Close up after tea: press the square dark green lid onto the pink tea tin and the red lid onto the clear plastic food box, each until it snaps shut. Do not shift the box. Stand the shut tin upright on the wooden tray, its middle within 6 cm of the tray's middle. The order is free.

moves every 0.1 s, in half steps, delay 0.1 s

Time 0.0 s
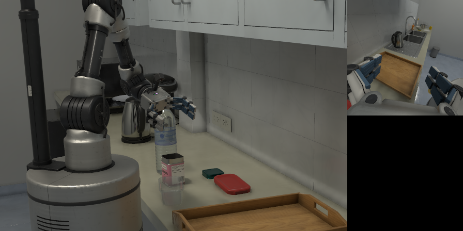C511 R503585678560537429421514440120e446490685

hold
R496510501504508501500
R487524504510522500500
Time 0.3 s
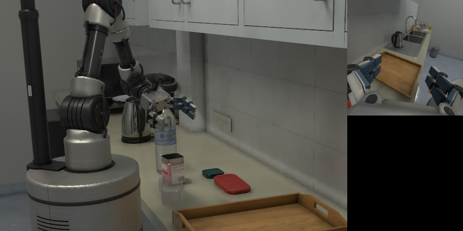C511 R503585678560537429421514441120e446490685

R479542506516538499500
R472556509523550498500
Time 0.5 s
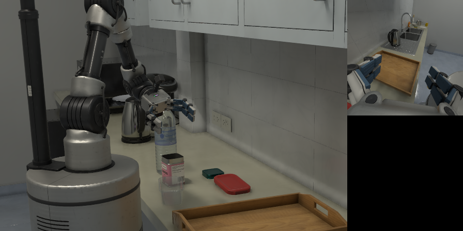C511 R501588679553541425415517449120e447491687

R467566513527558499500
R466568519529564497500
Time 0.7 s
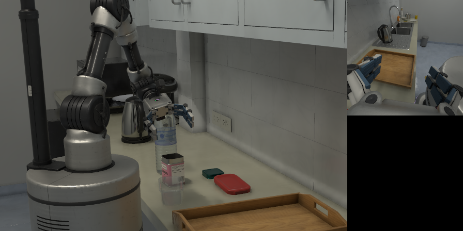C511 R498594680538547420408521468120e451494691

R469568527529564497500
R472566534527564497500
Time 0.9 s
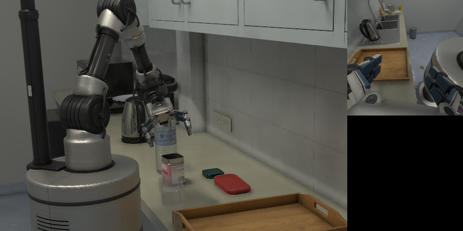C511 R494602682520555419403525493120e456497695

R476564543525564496500
R479564549525564496500
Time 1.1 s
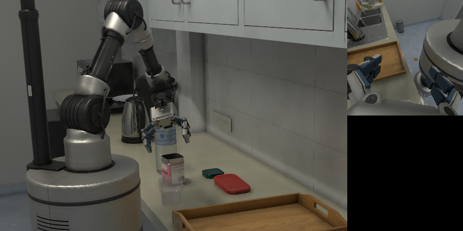C511 R491608686502562421405525517120e461500697

R484564556523566494500
R489562561521566494500
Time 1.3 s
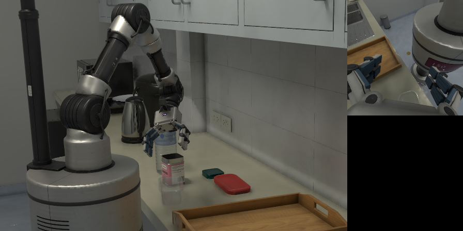C511 R489615691486568428412525541120e466504699

R499558567521566496500
R506554572519566497500
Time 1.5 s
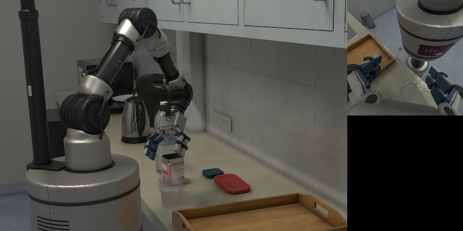C511 R488621698471573438425523562120e472508700

R513552575519568497500
R521552579517568497500
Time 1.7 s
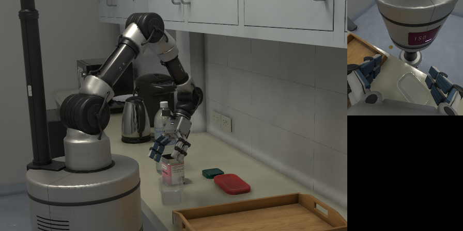C511 R489627705459577451442519579120e478512701

R531548580517568497500
R539544578515568496500
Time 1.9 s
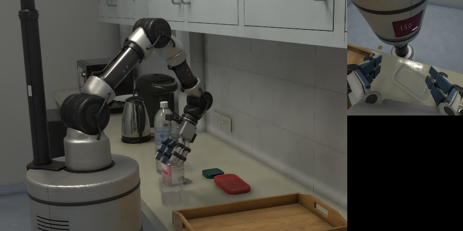C511 R491632714450580467464515592120e483516701

R548542575514568498500
R558540575514570500500
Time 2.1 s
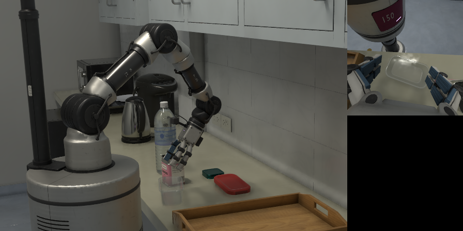C511 R496637722444582484488511599120e488521700

R569536573514570502500
R577532570514570502500
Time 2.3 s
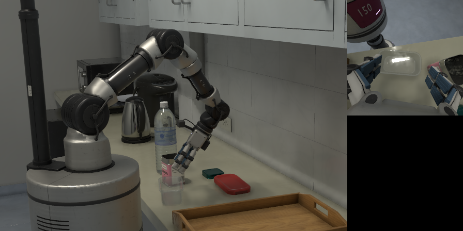C511 R502641730442581502512507599120e493525698

R584530563513568504500
R592528557513568504500
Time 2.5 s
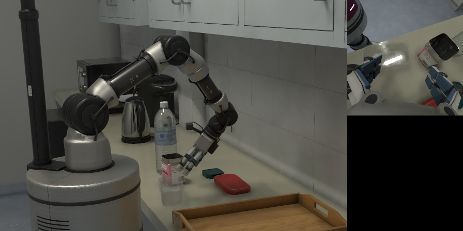C511 R510644737443580519536503593120e498530696

R601524548513568506500
R609520541515570509500
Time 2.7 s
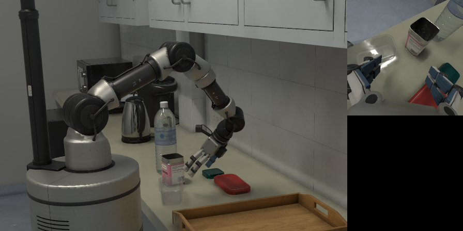C511 R520647742448578536557501582120e502536694

R610518533515568509500
R611516527515564509500
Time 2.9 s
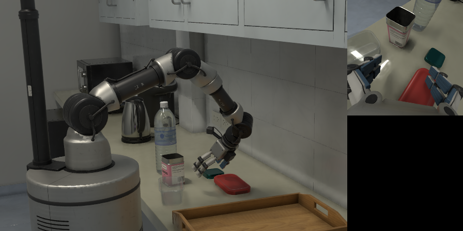C511 R531649746456574551575500566120e507541691

R596514523511554506500
R572510517510542504500
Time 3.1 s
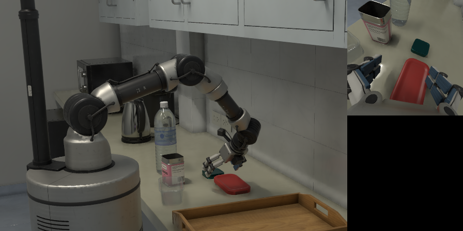C511 R542650749466570563588500548120e510546688

R543506511506526503500
R520502503502512500500
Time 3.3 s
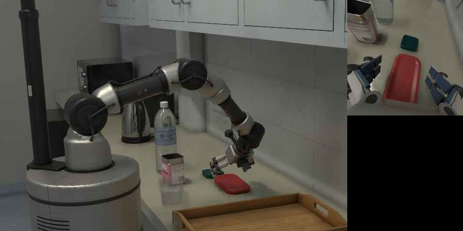C511 R549651751474568569593500536120e511549686

R504500501
hold
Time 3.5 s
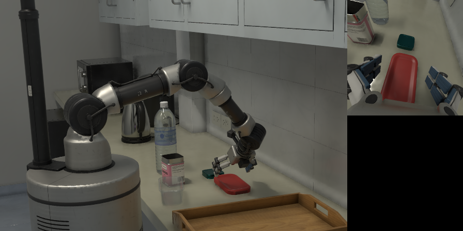C511 R550652751475568569594501533120e512550686

hold
hold
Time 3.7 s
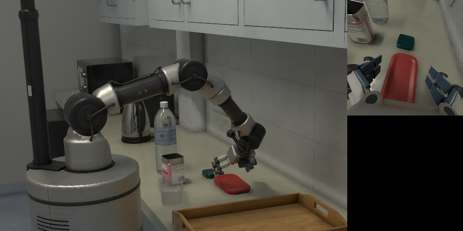C511 R550651751476568569594500533120e512550686

R500504500
R500516500
R500530500
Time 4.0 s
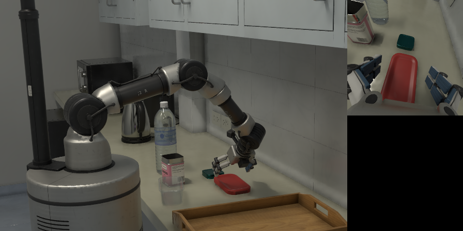C511 R550652751476568569594500533120e512550686

R500538500
R500536500
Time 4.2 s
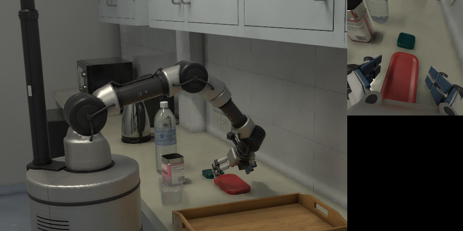C511 R550655751475568569594500533120e512552686

R498530500
R500524500
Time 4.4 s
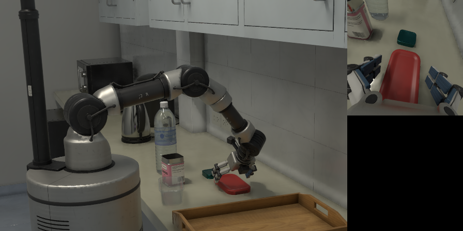C511 R550658751475568569594500533120e513556686

R500514500
hold
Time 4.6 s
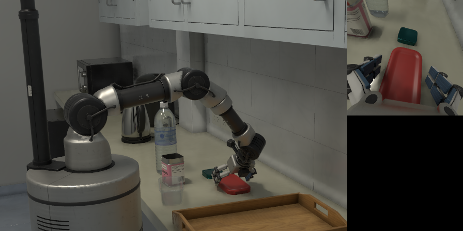C511 R550661751475568569594500533120e513558686

hold
hold
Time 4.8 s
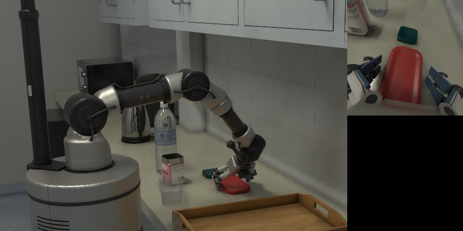C511 R550662751475568570594500533120e513558686

hold
R500500500500502500462
hold
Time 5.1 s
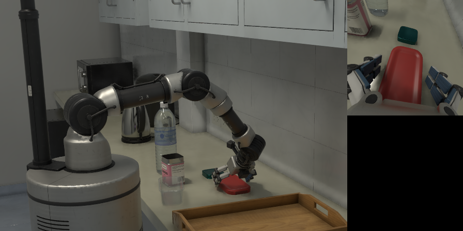C511 R550662751475568569594500533120e513558686

hold
hold
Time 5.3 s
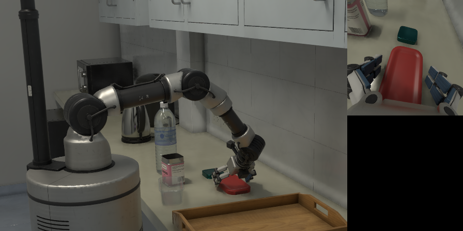C511 R550662751476568570595500532116e513558686

hold
hold
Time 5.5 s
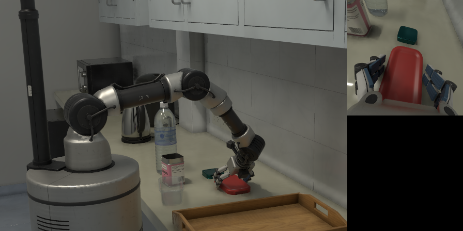C511 R550662751476568570595500532101e513558686

hold
hold
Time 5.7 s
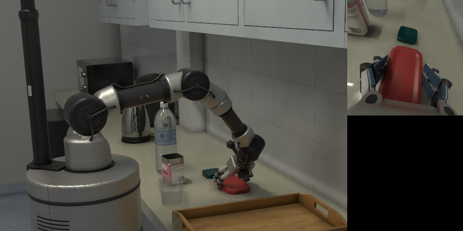C511 R550662751476568570595500532097e513558686

hold
hold
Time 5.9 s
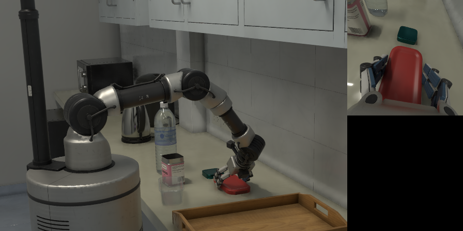C511 R550662751476568570595500532097e513558686

hold
hold
R500476500
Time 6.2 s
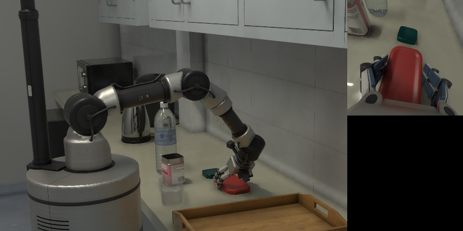C511 R550662751476568570595500532097e513558686

R498450500
R489420494
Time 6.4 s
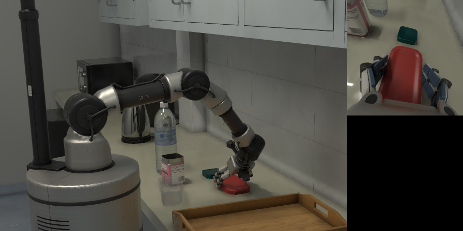C511 R550660751476567570595500532097e513557686

R474410487500502502500
R449418477497506504500
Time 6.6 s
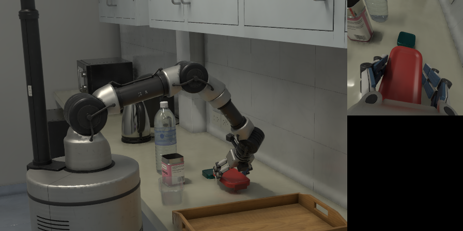C511 R549653751476568570595500532097e512549686

R423438466495510505500
R406466459493512505500
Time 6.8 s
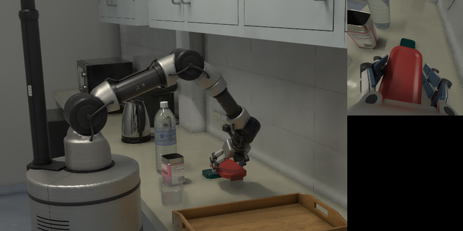C511 R545644748478568570596501530097e508538684

R398486454493512505500
R394498453493512507500
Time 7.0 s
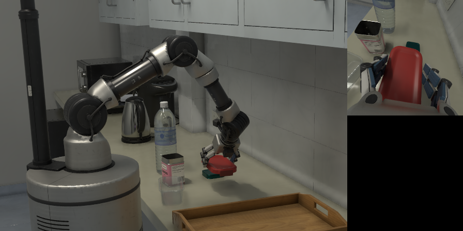C511 R535639744480569570597503525097e503528682

R394500453493512507500
R394502453493512507500
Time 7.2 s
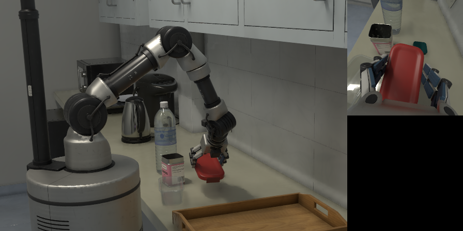C511 R524639739483570569598505520097e499521681

R396504454493514505500
R402508457493512505500
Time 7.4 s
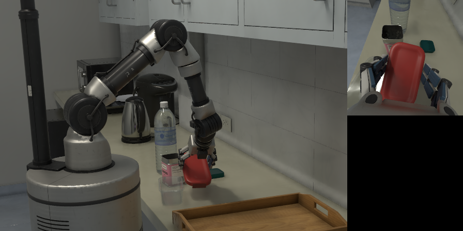C511 R514639735485572568599507515097e496516680

R412512460493510505500
R438520473495508505500
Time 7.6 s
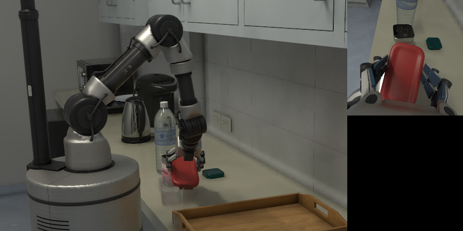C511 R503639730487573567599508510097e493513679

R464524484
R487518494498500502500
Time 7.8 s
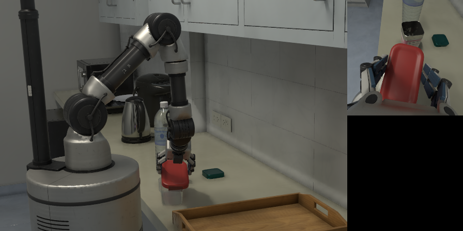C511 R496641727489574566599510506097e492512679

R496510497
R498502500
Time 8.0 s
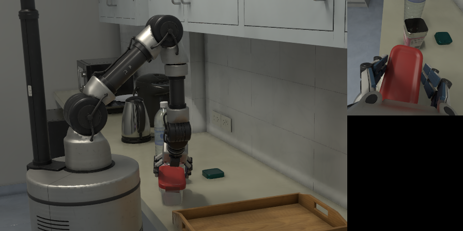C511 R494643726488574566599511506097e493514680

hold
hold
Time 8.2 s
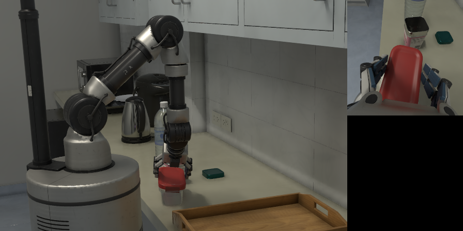C511 R494644726488575565599511506097e494514680

hold
R502494502492500501500
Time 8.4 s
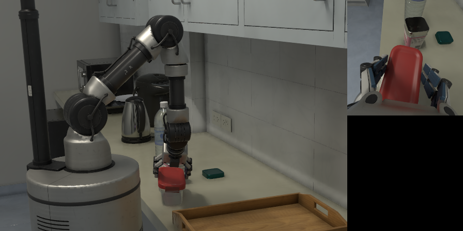C511 R494644726488575565599511506097e493514680

R503488505486500502500
R501490504482498501500
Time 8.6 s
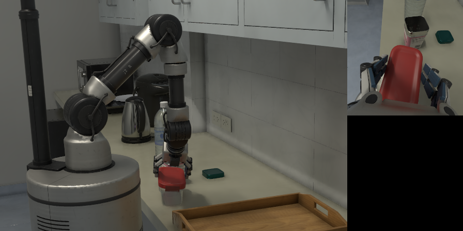C511 R494643726488577563599511505097e492513681

R499496504482498501500
R502500502486500500500
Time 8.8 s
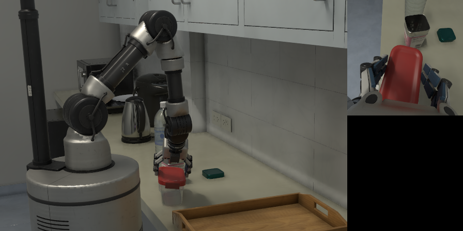C511 R494642726487581557599512505097e489510682

hold
hold
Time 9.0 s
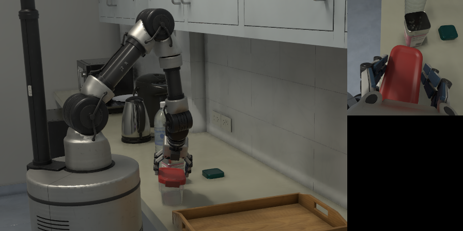C511 R494642727487583554599512505097e486509683

hold
R500514500498500500500
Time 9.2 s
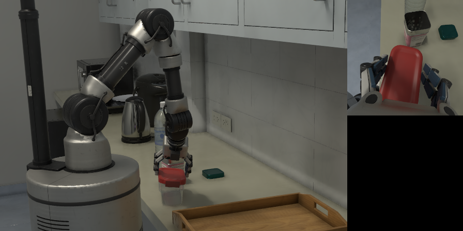C511 R494642726487583554599512505097e486509683

R500526500
R501522496
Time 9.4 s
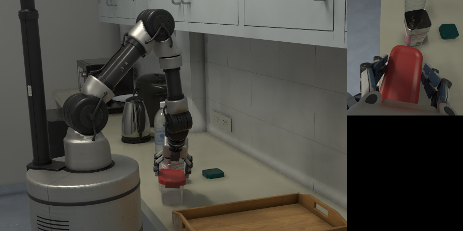C511 R494644726488584553599512505097e487509684

R501508492
R500502490
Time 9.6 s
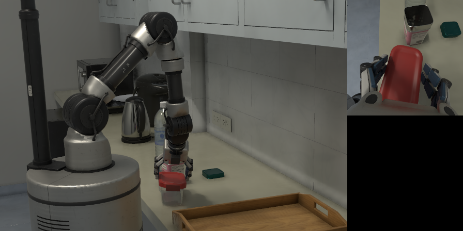C511 R495646726487584553599512505097e489511685

R497502493
R497504495504500499500
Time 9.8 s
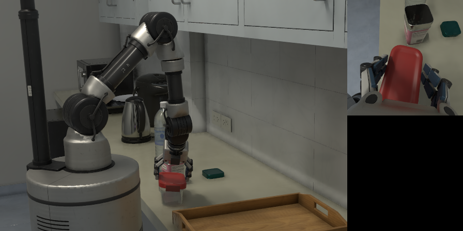C511 R494646725488584553599512505097e489511684

R497504495509500497500
R495502495507500497500
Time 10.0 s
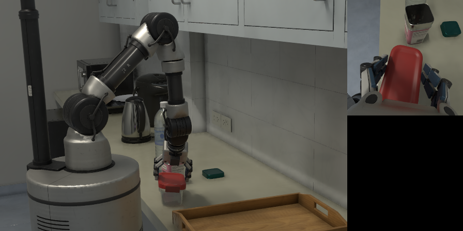C511 R494646725488583555599511505097e490512684

R492500499
R490502500501500494500
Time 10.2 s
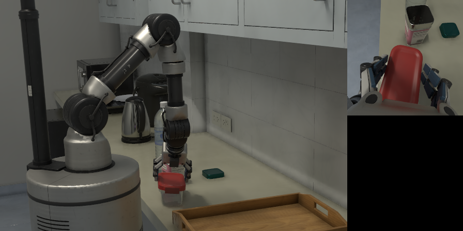C511 R494647724489582557599510505097e491513683

R492502501502500490500
R496504499502500488500
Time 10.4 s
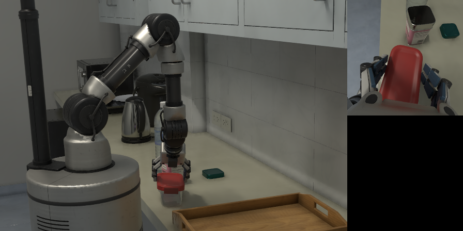C511 R493647724491582557600508505097e491513684

R498506502500500488500
R501506504
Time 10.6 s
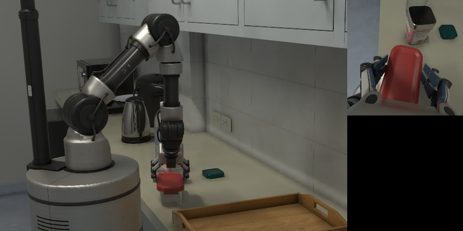C511 R492647724494582557600503505097e490513684

R505504505
R505502505
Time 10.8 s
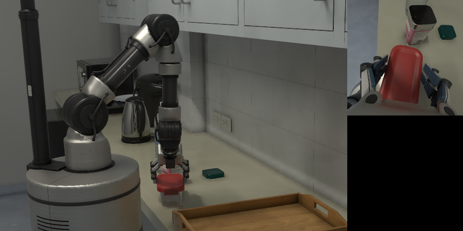C511 R492648725496582557600501505097e490513686

hold
hold
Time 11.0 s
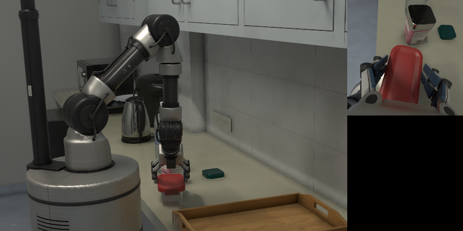C511 R493648725496582557600501505097e490513686

hold
hold
R500504500
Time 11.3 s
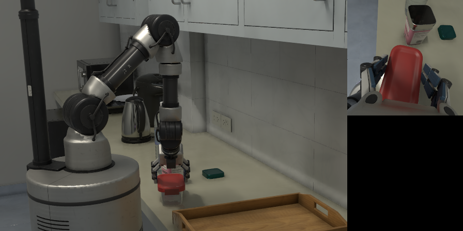C511 R493648725496582557600501505097e490513686

R500510500
R502514500
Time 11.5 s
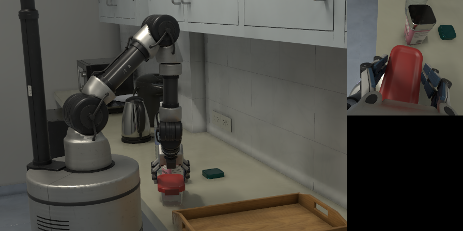C511 R493649725496582557600501505097e490514686

R500514498
R502514500
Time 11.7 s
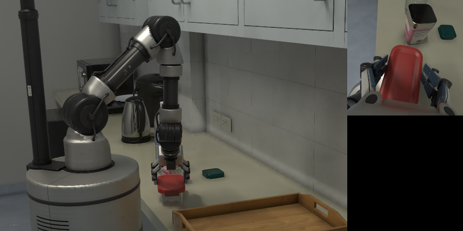C511 R493649725497582558600501505097e491515686

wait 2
R502506500498500502516
R502498500
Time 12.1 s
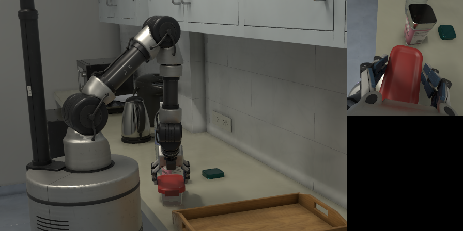C511 R493649725497582558600501505097e491515686

R500476500
R500448502
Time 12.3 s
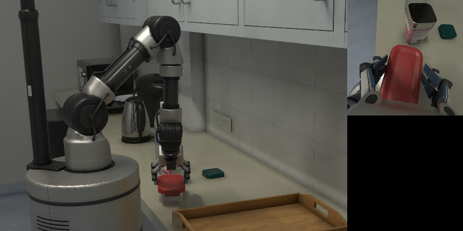C511 R493649725496582557600501505100e491515686

R508422514502498500500
R519412530504496501500
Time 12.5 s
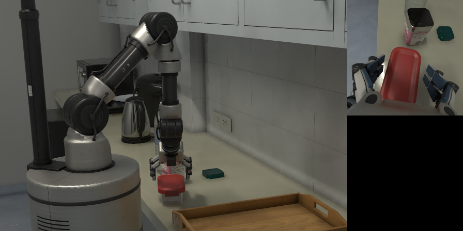C511 R493644725496582557600501505113e487510684

R539430556506492501500
R554454576506490501500
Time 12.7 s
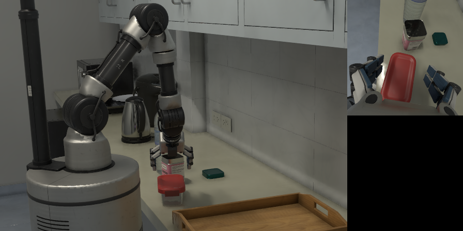C511 R495635728495581558600501506113e480503681

R563480590508488501500
R564492596510488500500
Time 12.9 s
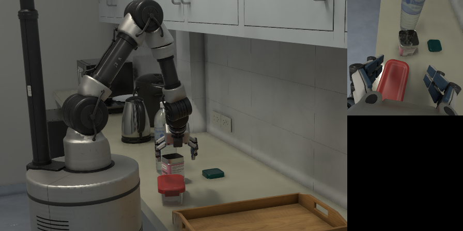C511 R500630736493580559600501510113e478502682

R564498596512488500500
R565498595512488502500
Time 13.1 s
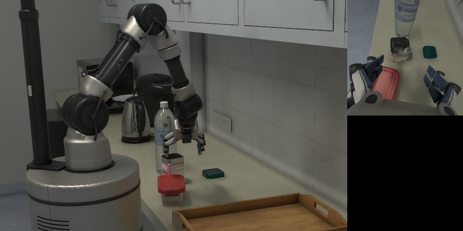C511 R507629746490578561599501514113e481506686

R567498595510488502500
R566498597510488500500
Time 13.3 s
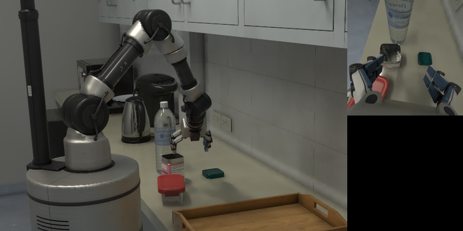C511 R513629755486576564598502519113e485511690

R564500596512488500500
R565504595512488500500
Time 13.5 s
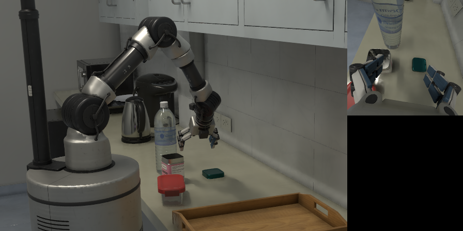C511 R520629765483574565597501524113e489517694

R562522588510490500500
R555546581510492500500
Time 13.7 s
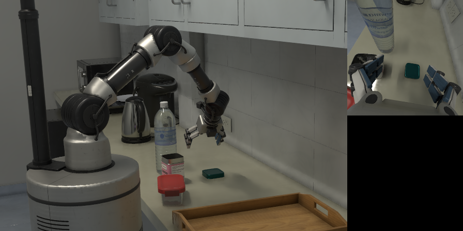C511 R527629775480572567596501528113e493525698

R537574555508496501500
R521590530506498501500
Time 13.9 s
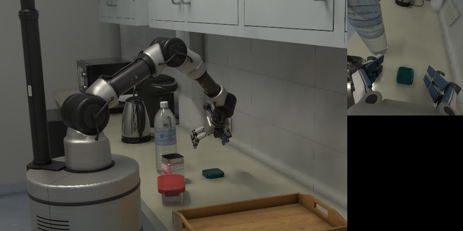C511 R532633783477570568595500532113e497535703

R508582510
R502560502
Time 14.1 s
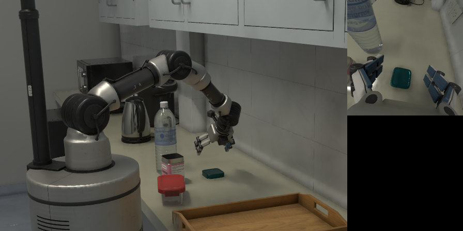C511 R535642787475569568594501533113e500546705

R500532500
hold
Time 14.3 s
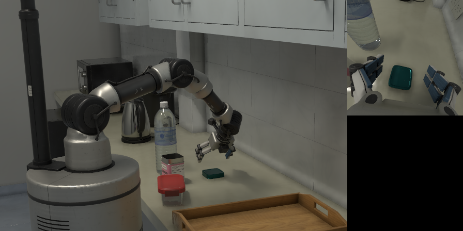C511 R535649787475568569594500533113e501551706

R500502500
hold
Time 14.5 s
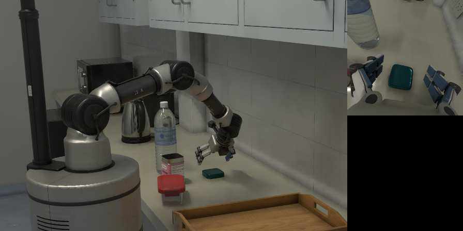C511 R535650787476568569594500533113e501552706

hold
R500516500500500500491
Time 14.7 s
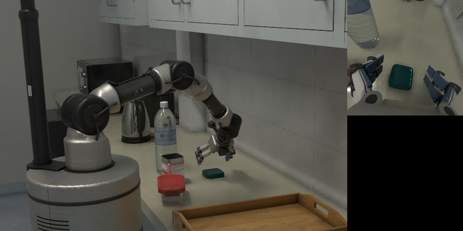C511 R535650787476568569594500533113e501552706

R500532498
R500544498
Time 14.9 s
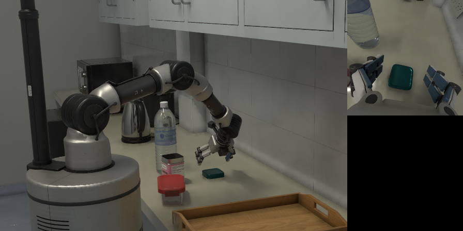C511 R535651787476568569594500533113e501553706

R502540500500502498500
R500534500
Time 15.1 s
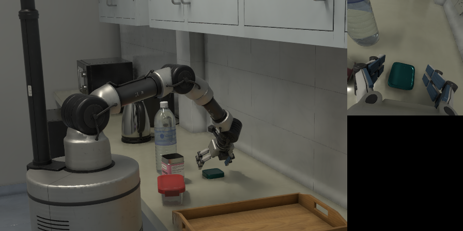C511 R535656787476568569594500533104e502557707

R500526500
R500514500
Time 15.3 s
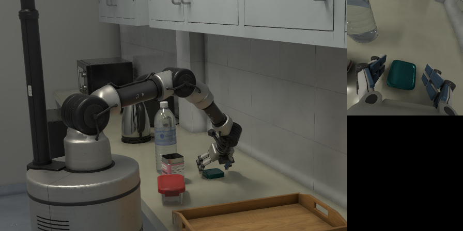C511 R535660787477568569595499532104e502559707

hold
hold
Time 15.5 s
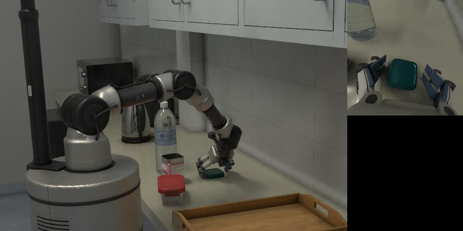C511 R535662787477568569595499532104e502561707

R500500500500500500462
hold
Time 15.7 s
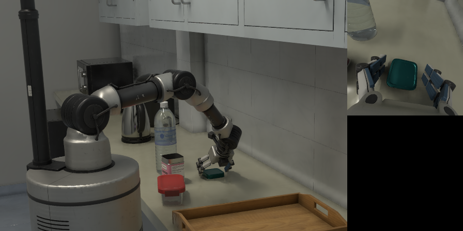C511 R535661787477568569595499532104e502561707

hold
hold
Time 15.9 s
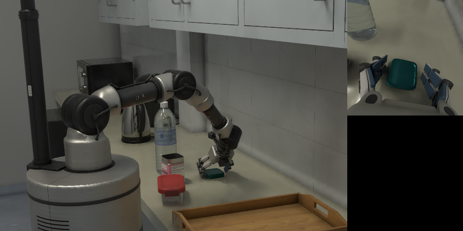C511 R535661787477568569595499532096e502561707

hold
hold
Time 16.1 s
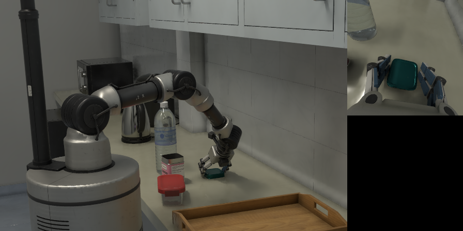C511 R535661787477568569595499532081e502561707

hold
hold
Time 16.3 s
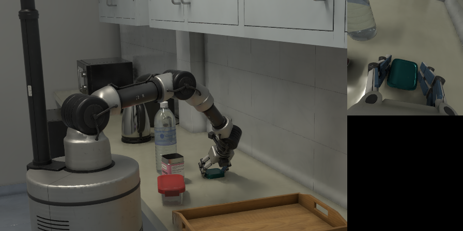C511 R535661787477568569595499532081e502561707

hold
hold
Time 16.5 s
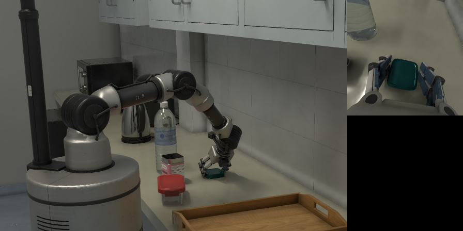C511 R535661787477568569595499532080e502561707

R500480500
R500454500
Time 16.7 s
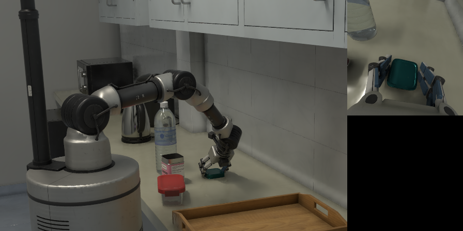C511 R535661787477568569595499532080e502561707

R500422500
R498406498
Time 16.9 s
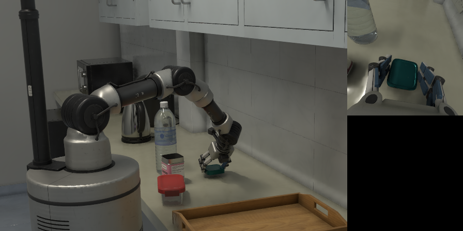C511 R535655787477568570595499532080e502557707

R490398496
R479398490498498502500
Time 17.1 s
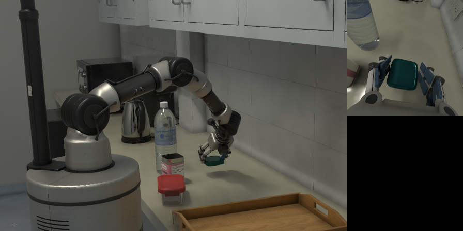C511 R535645787477568570595499532080e500549706

R457410480495494503500
R436428471495492503500
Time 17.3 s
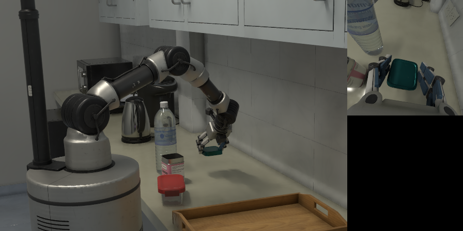C511 R532635786477569569595500532080e498540704

R417454463495492503500
R406474457493490503500
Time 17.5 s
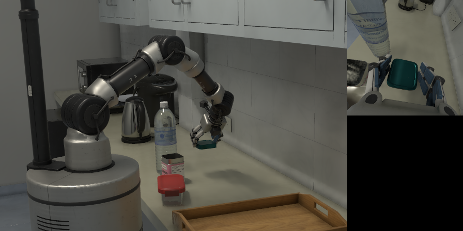C511 R525628782474569567594501535080e494531702

R402492455491490505500
R402502455491490505500
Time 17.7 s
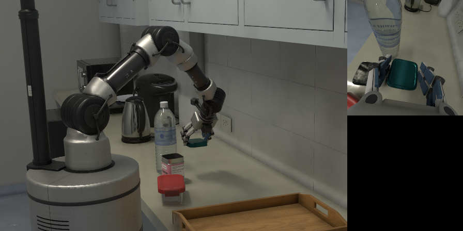C511 R515626778472571565593502537080e489523701

R406508455493490505500
R418512459495490505500
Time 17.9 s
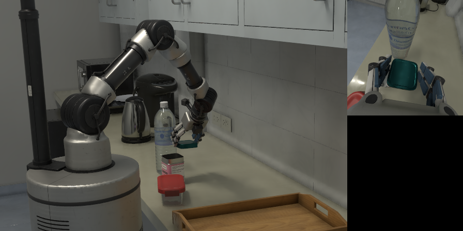C511 R505626773469572562592505540080e486518699

R442520474495492503500
R468526486
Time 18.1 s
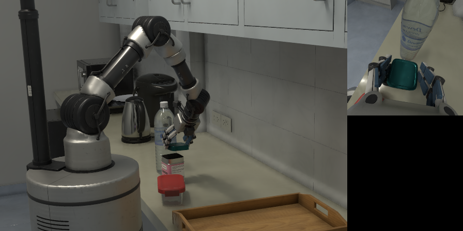C511 R497627769466573560590507543080e483515699

R487518496
R496508497
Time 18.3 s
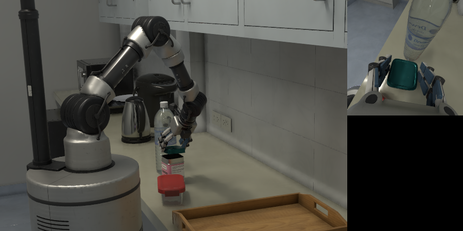C511 R495630768466573559590507544080e482515699

hold
hold
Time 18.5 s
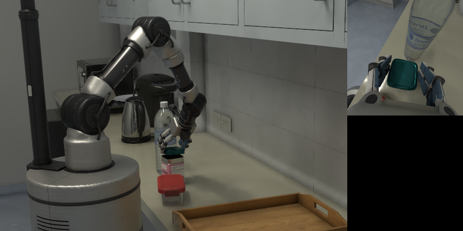C511 R495630768465573559590507544080e482515700

R500500500
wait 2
R500510500
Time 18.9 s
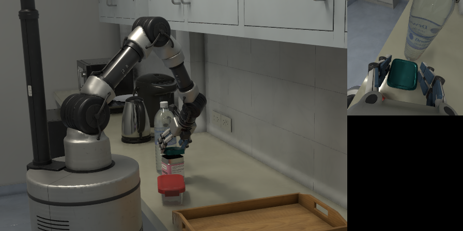C511 R495630768465573559590507544080e483515700

R500520500
R499516496500502500500
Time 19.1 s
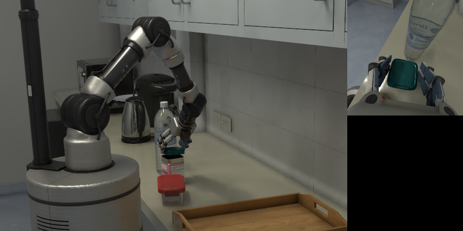C511 R495631768465573559590507544080e483516700

R497506491
R496500489
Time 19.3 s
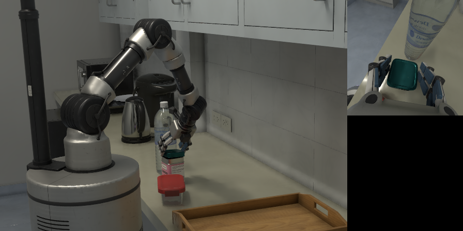C511 R495633768466573559590507543080e484517701

R496500489
R497502491504500499500
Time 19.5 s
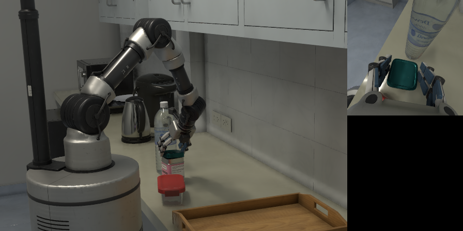C511 R494633767466573559590507543080e483516700

R497504493511500498500
R499506496513500496500
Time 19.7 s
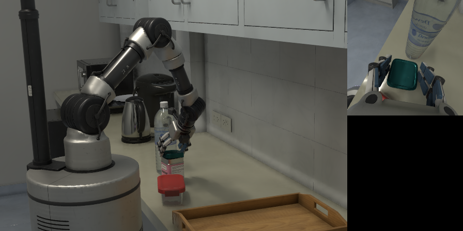C511 R494633766466572560590506543080e484516700

R498508498513500496500
R500506500
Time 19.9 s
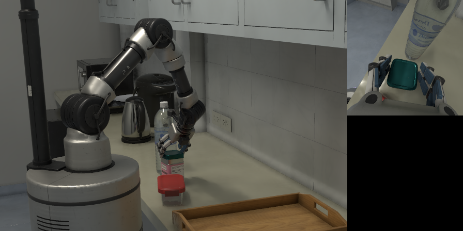C511 R494634765467570564590503543080e485517699

R502506502
hold
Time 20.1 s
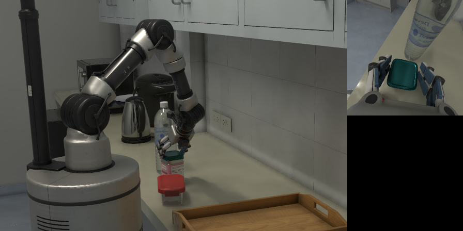C511 R494634765468568566590500543080e485518699

hold
hold
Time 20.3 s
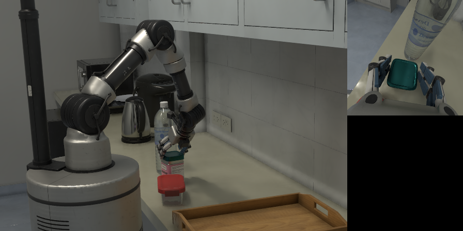C511 R494635766468568566590501543080e486518699

R500508500
R500516500
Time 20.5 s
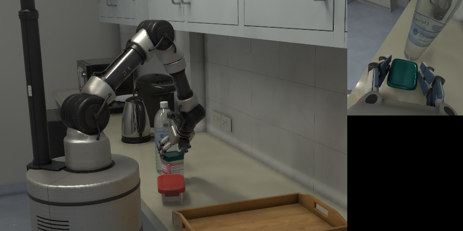C511 R494635766468568566590501543080e486518699

R500520500
R500516500
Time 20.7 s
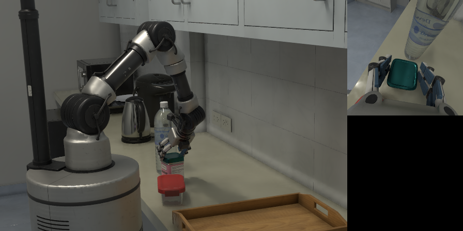C511 R494637766468568566590501543080e486519700

R500518500
hold
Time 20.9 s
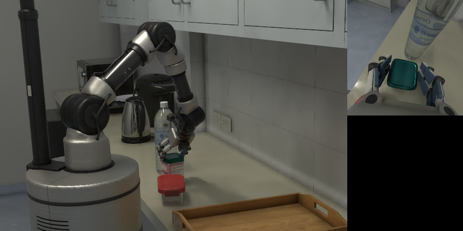C511 R494637765468568566590500543080e487520700

hold
R500486502
R500452500
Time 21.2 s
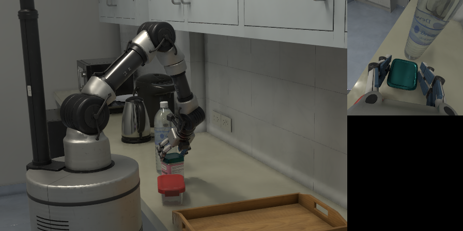C511 R494637765468568566590500543080e487520700

R505414495500502500500
R508398479500506498500
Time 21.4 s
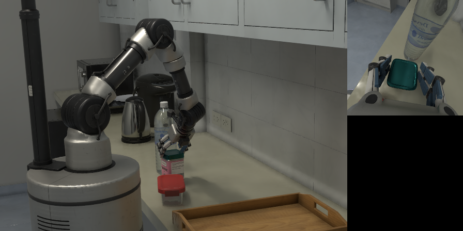C511 R494631766468568566590501543080e485517699

R523406459500516500500
R535422441502524500500
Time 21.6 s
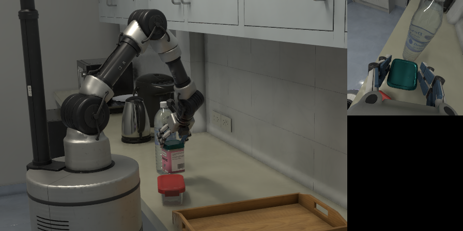C511 R495620763471569567592500540080e480509694

R546446421502530500500
R553466408500536500500
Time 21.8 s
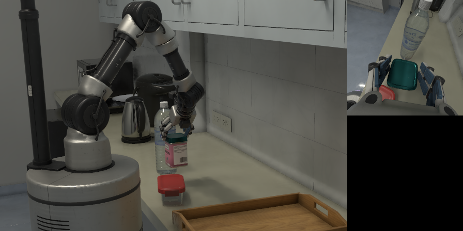C511 R499613756477568570595500531080e476503687

R555486404500538502500
R555496406500538500500
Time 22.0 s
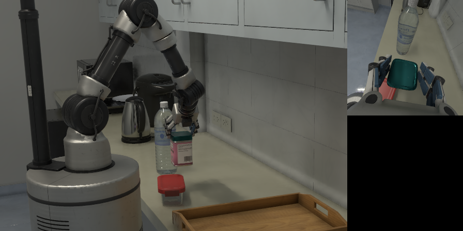C511 R505610746487568572598500518080e474499680

R555498404500538500500
R556498402500540500500
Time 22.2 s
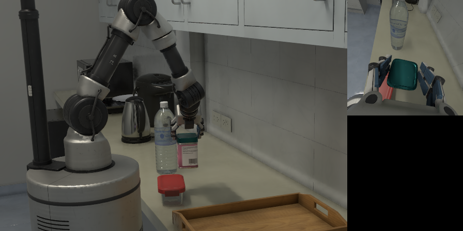C511 R510610737497568574600500504080e474497674

R556498402500540500500
R556500402498540500500
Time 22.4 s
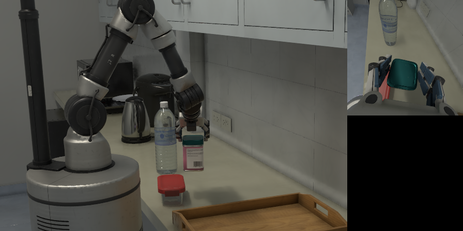C511 R516610726507567574600500490080e473495669

R555500404498538500500
R556500402500540500500
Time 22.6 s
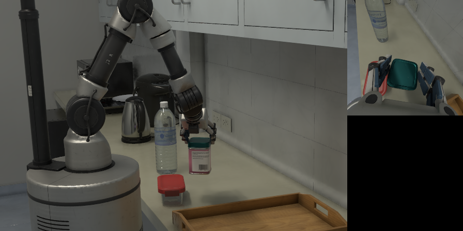C511 R522610716517568572597500476080e473494664

R558498402500540500500
R558498400498540500500
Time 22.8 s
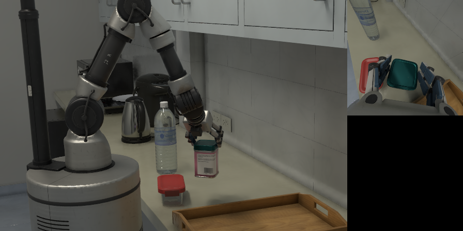C511 R527610706527567569593501463080e472494660

R556498402498540500500
R556498402500540500500
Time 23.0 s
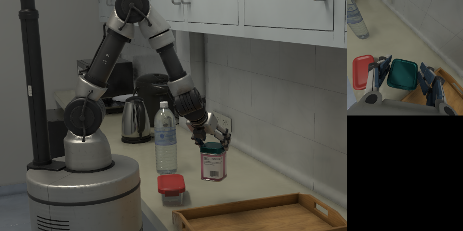C511 R533610696536568564587500451080e472493656

R556498400500540500500
R556498400500540500500
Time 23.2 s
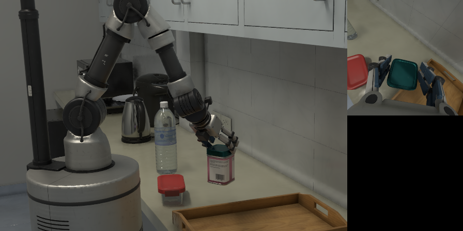C511 R539610686544567559579501439080e472493652

R556498400498540500500
R556500400498540500500
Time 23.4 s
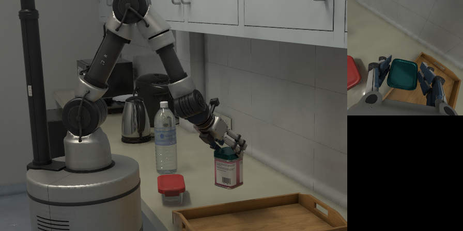C511 R544609676552567552570501429080e472494649

R556502400500540500500
R554512402500538500500
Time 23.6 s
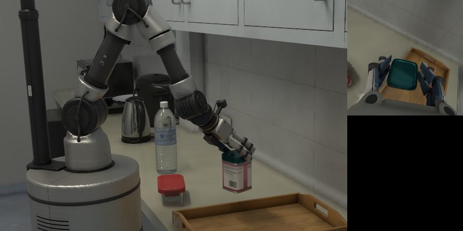C511 R550609666559568544560501420080e473494647

R553530408500536500500
R547554417498534500500
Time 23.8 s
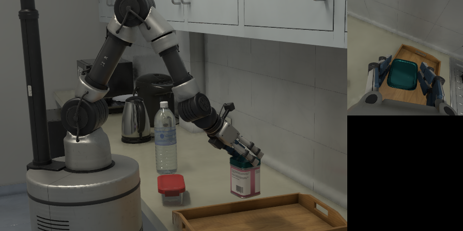C511 R556611656564568537549501413080e475496644

R535578439498526500500
R521590463500516500500
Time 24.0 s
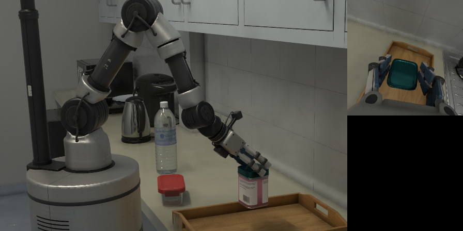C511 R560618648568568529539501408080e480499641

R507582483500508500500
R503562494
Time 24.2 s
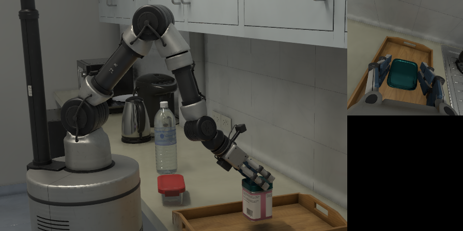C511 R562627645569567526534501406080e487506638

R500540500
R498526500
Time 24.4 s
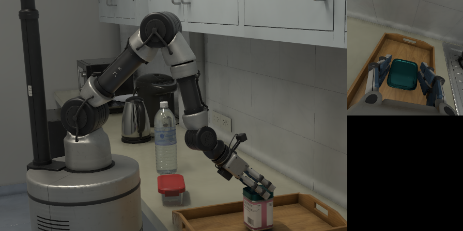C511 R562633645569567526534501406080e492511636

R498512500
hold
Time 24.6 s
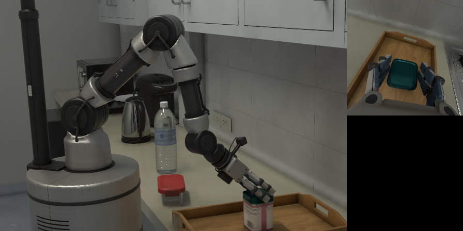C511 R562635645569567525534501406080e494513636

hold
R500500500500500500500
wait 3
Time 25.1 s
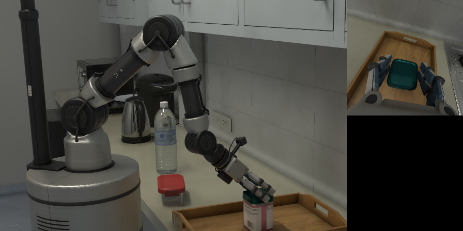C511 R562635645569567525534500406080e494513636

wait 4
R500500500500500500525
hold
hold
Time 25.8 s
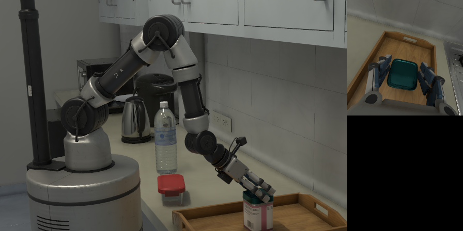C511 R562635645569567525534500406080e494513636

hold
hold
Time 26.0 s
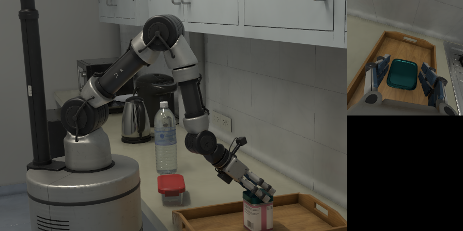C511 R562635645569567525534500406090e494513636

hold
R498496500
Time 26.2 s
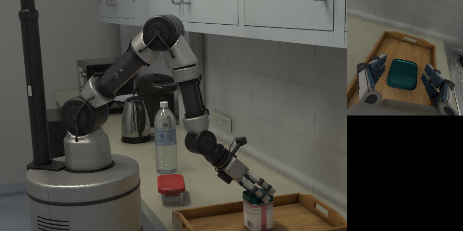C511 R562635645569567525534500406105e494513636

R494482497500500502500
R489464496
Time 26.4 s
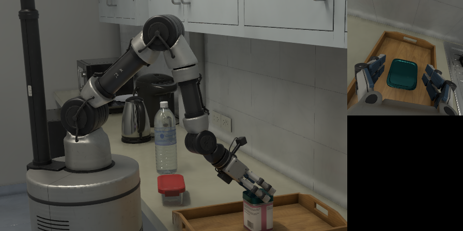C511 R562634645569567525534500406105e494513636

R477440492
R466426488
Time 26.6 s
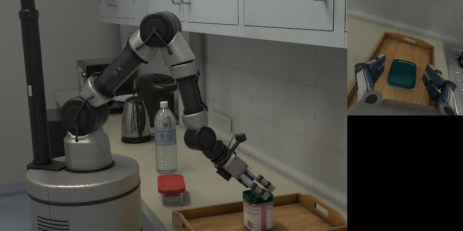C511 R561631644569568525534500406105e491510636

R458420485
R458428485
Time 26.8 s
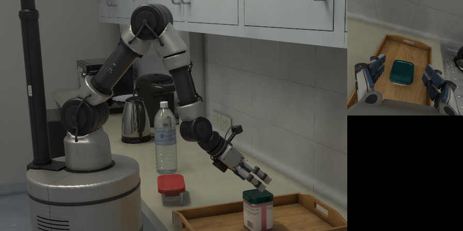C511 R558623643569568525534500406105e484503637

R468444488
R477462492
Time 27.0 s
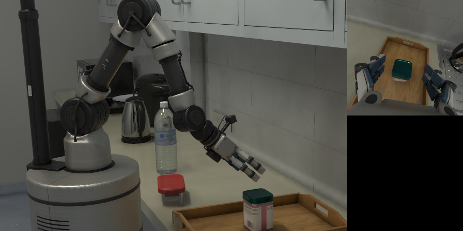C511 R553615642569568525534500406105e476497638

R489482496
hold
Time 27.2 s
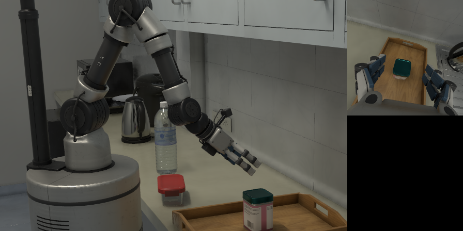C511 R550611641569568525534500406105e471495639

hold
R502500500
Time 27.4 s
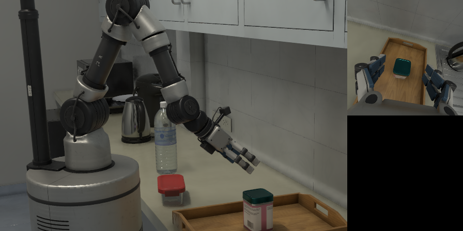C511 R550610640569568525534500406105e470494639

hold
hold
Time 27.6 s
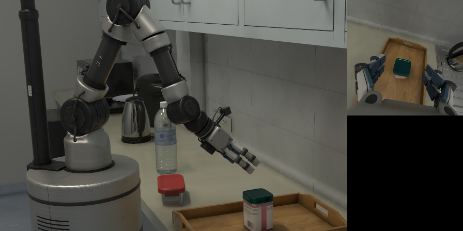C511 R550610640569568525534500406105e470494639

hold
hold
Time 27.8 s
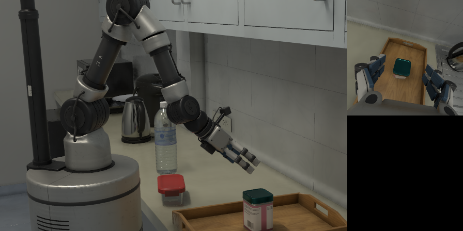C511 R550610641569568525534500406105e470494639

hold
hold
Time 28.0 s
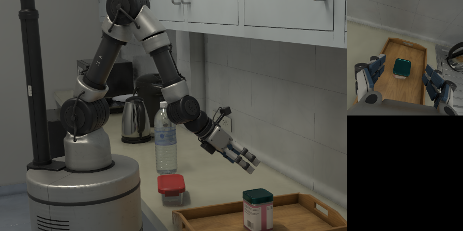C511 R550610641569568525534500406105e470494639

hold
hold
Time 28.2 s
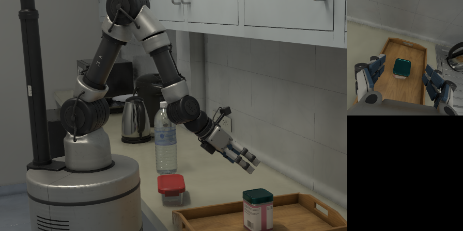C511 R550610641569568525534500406105e470494639

done
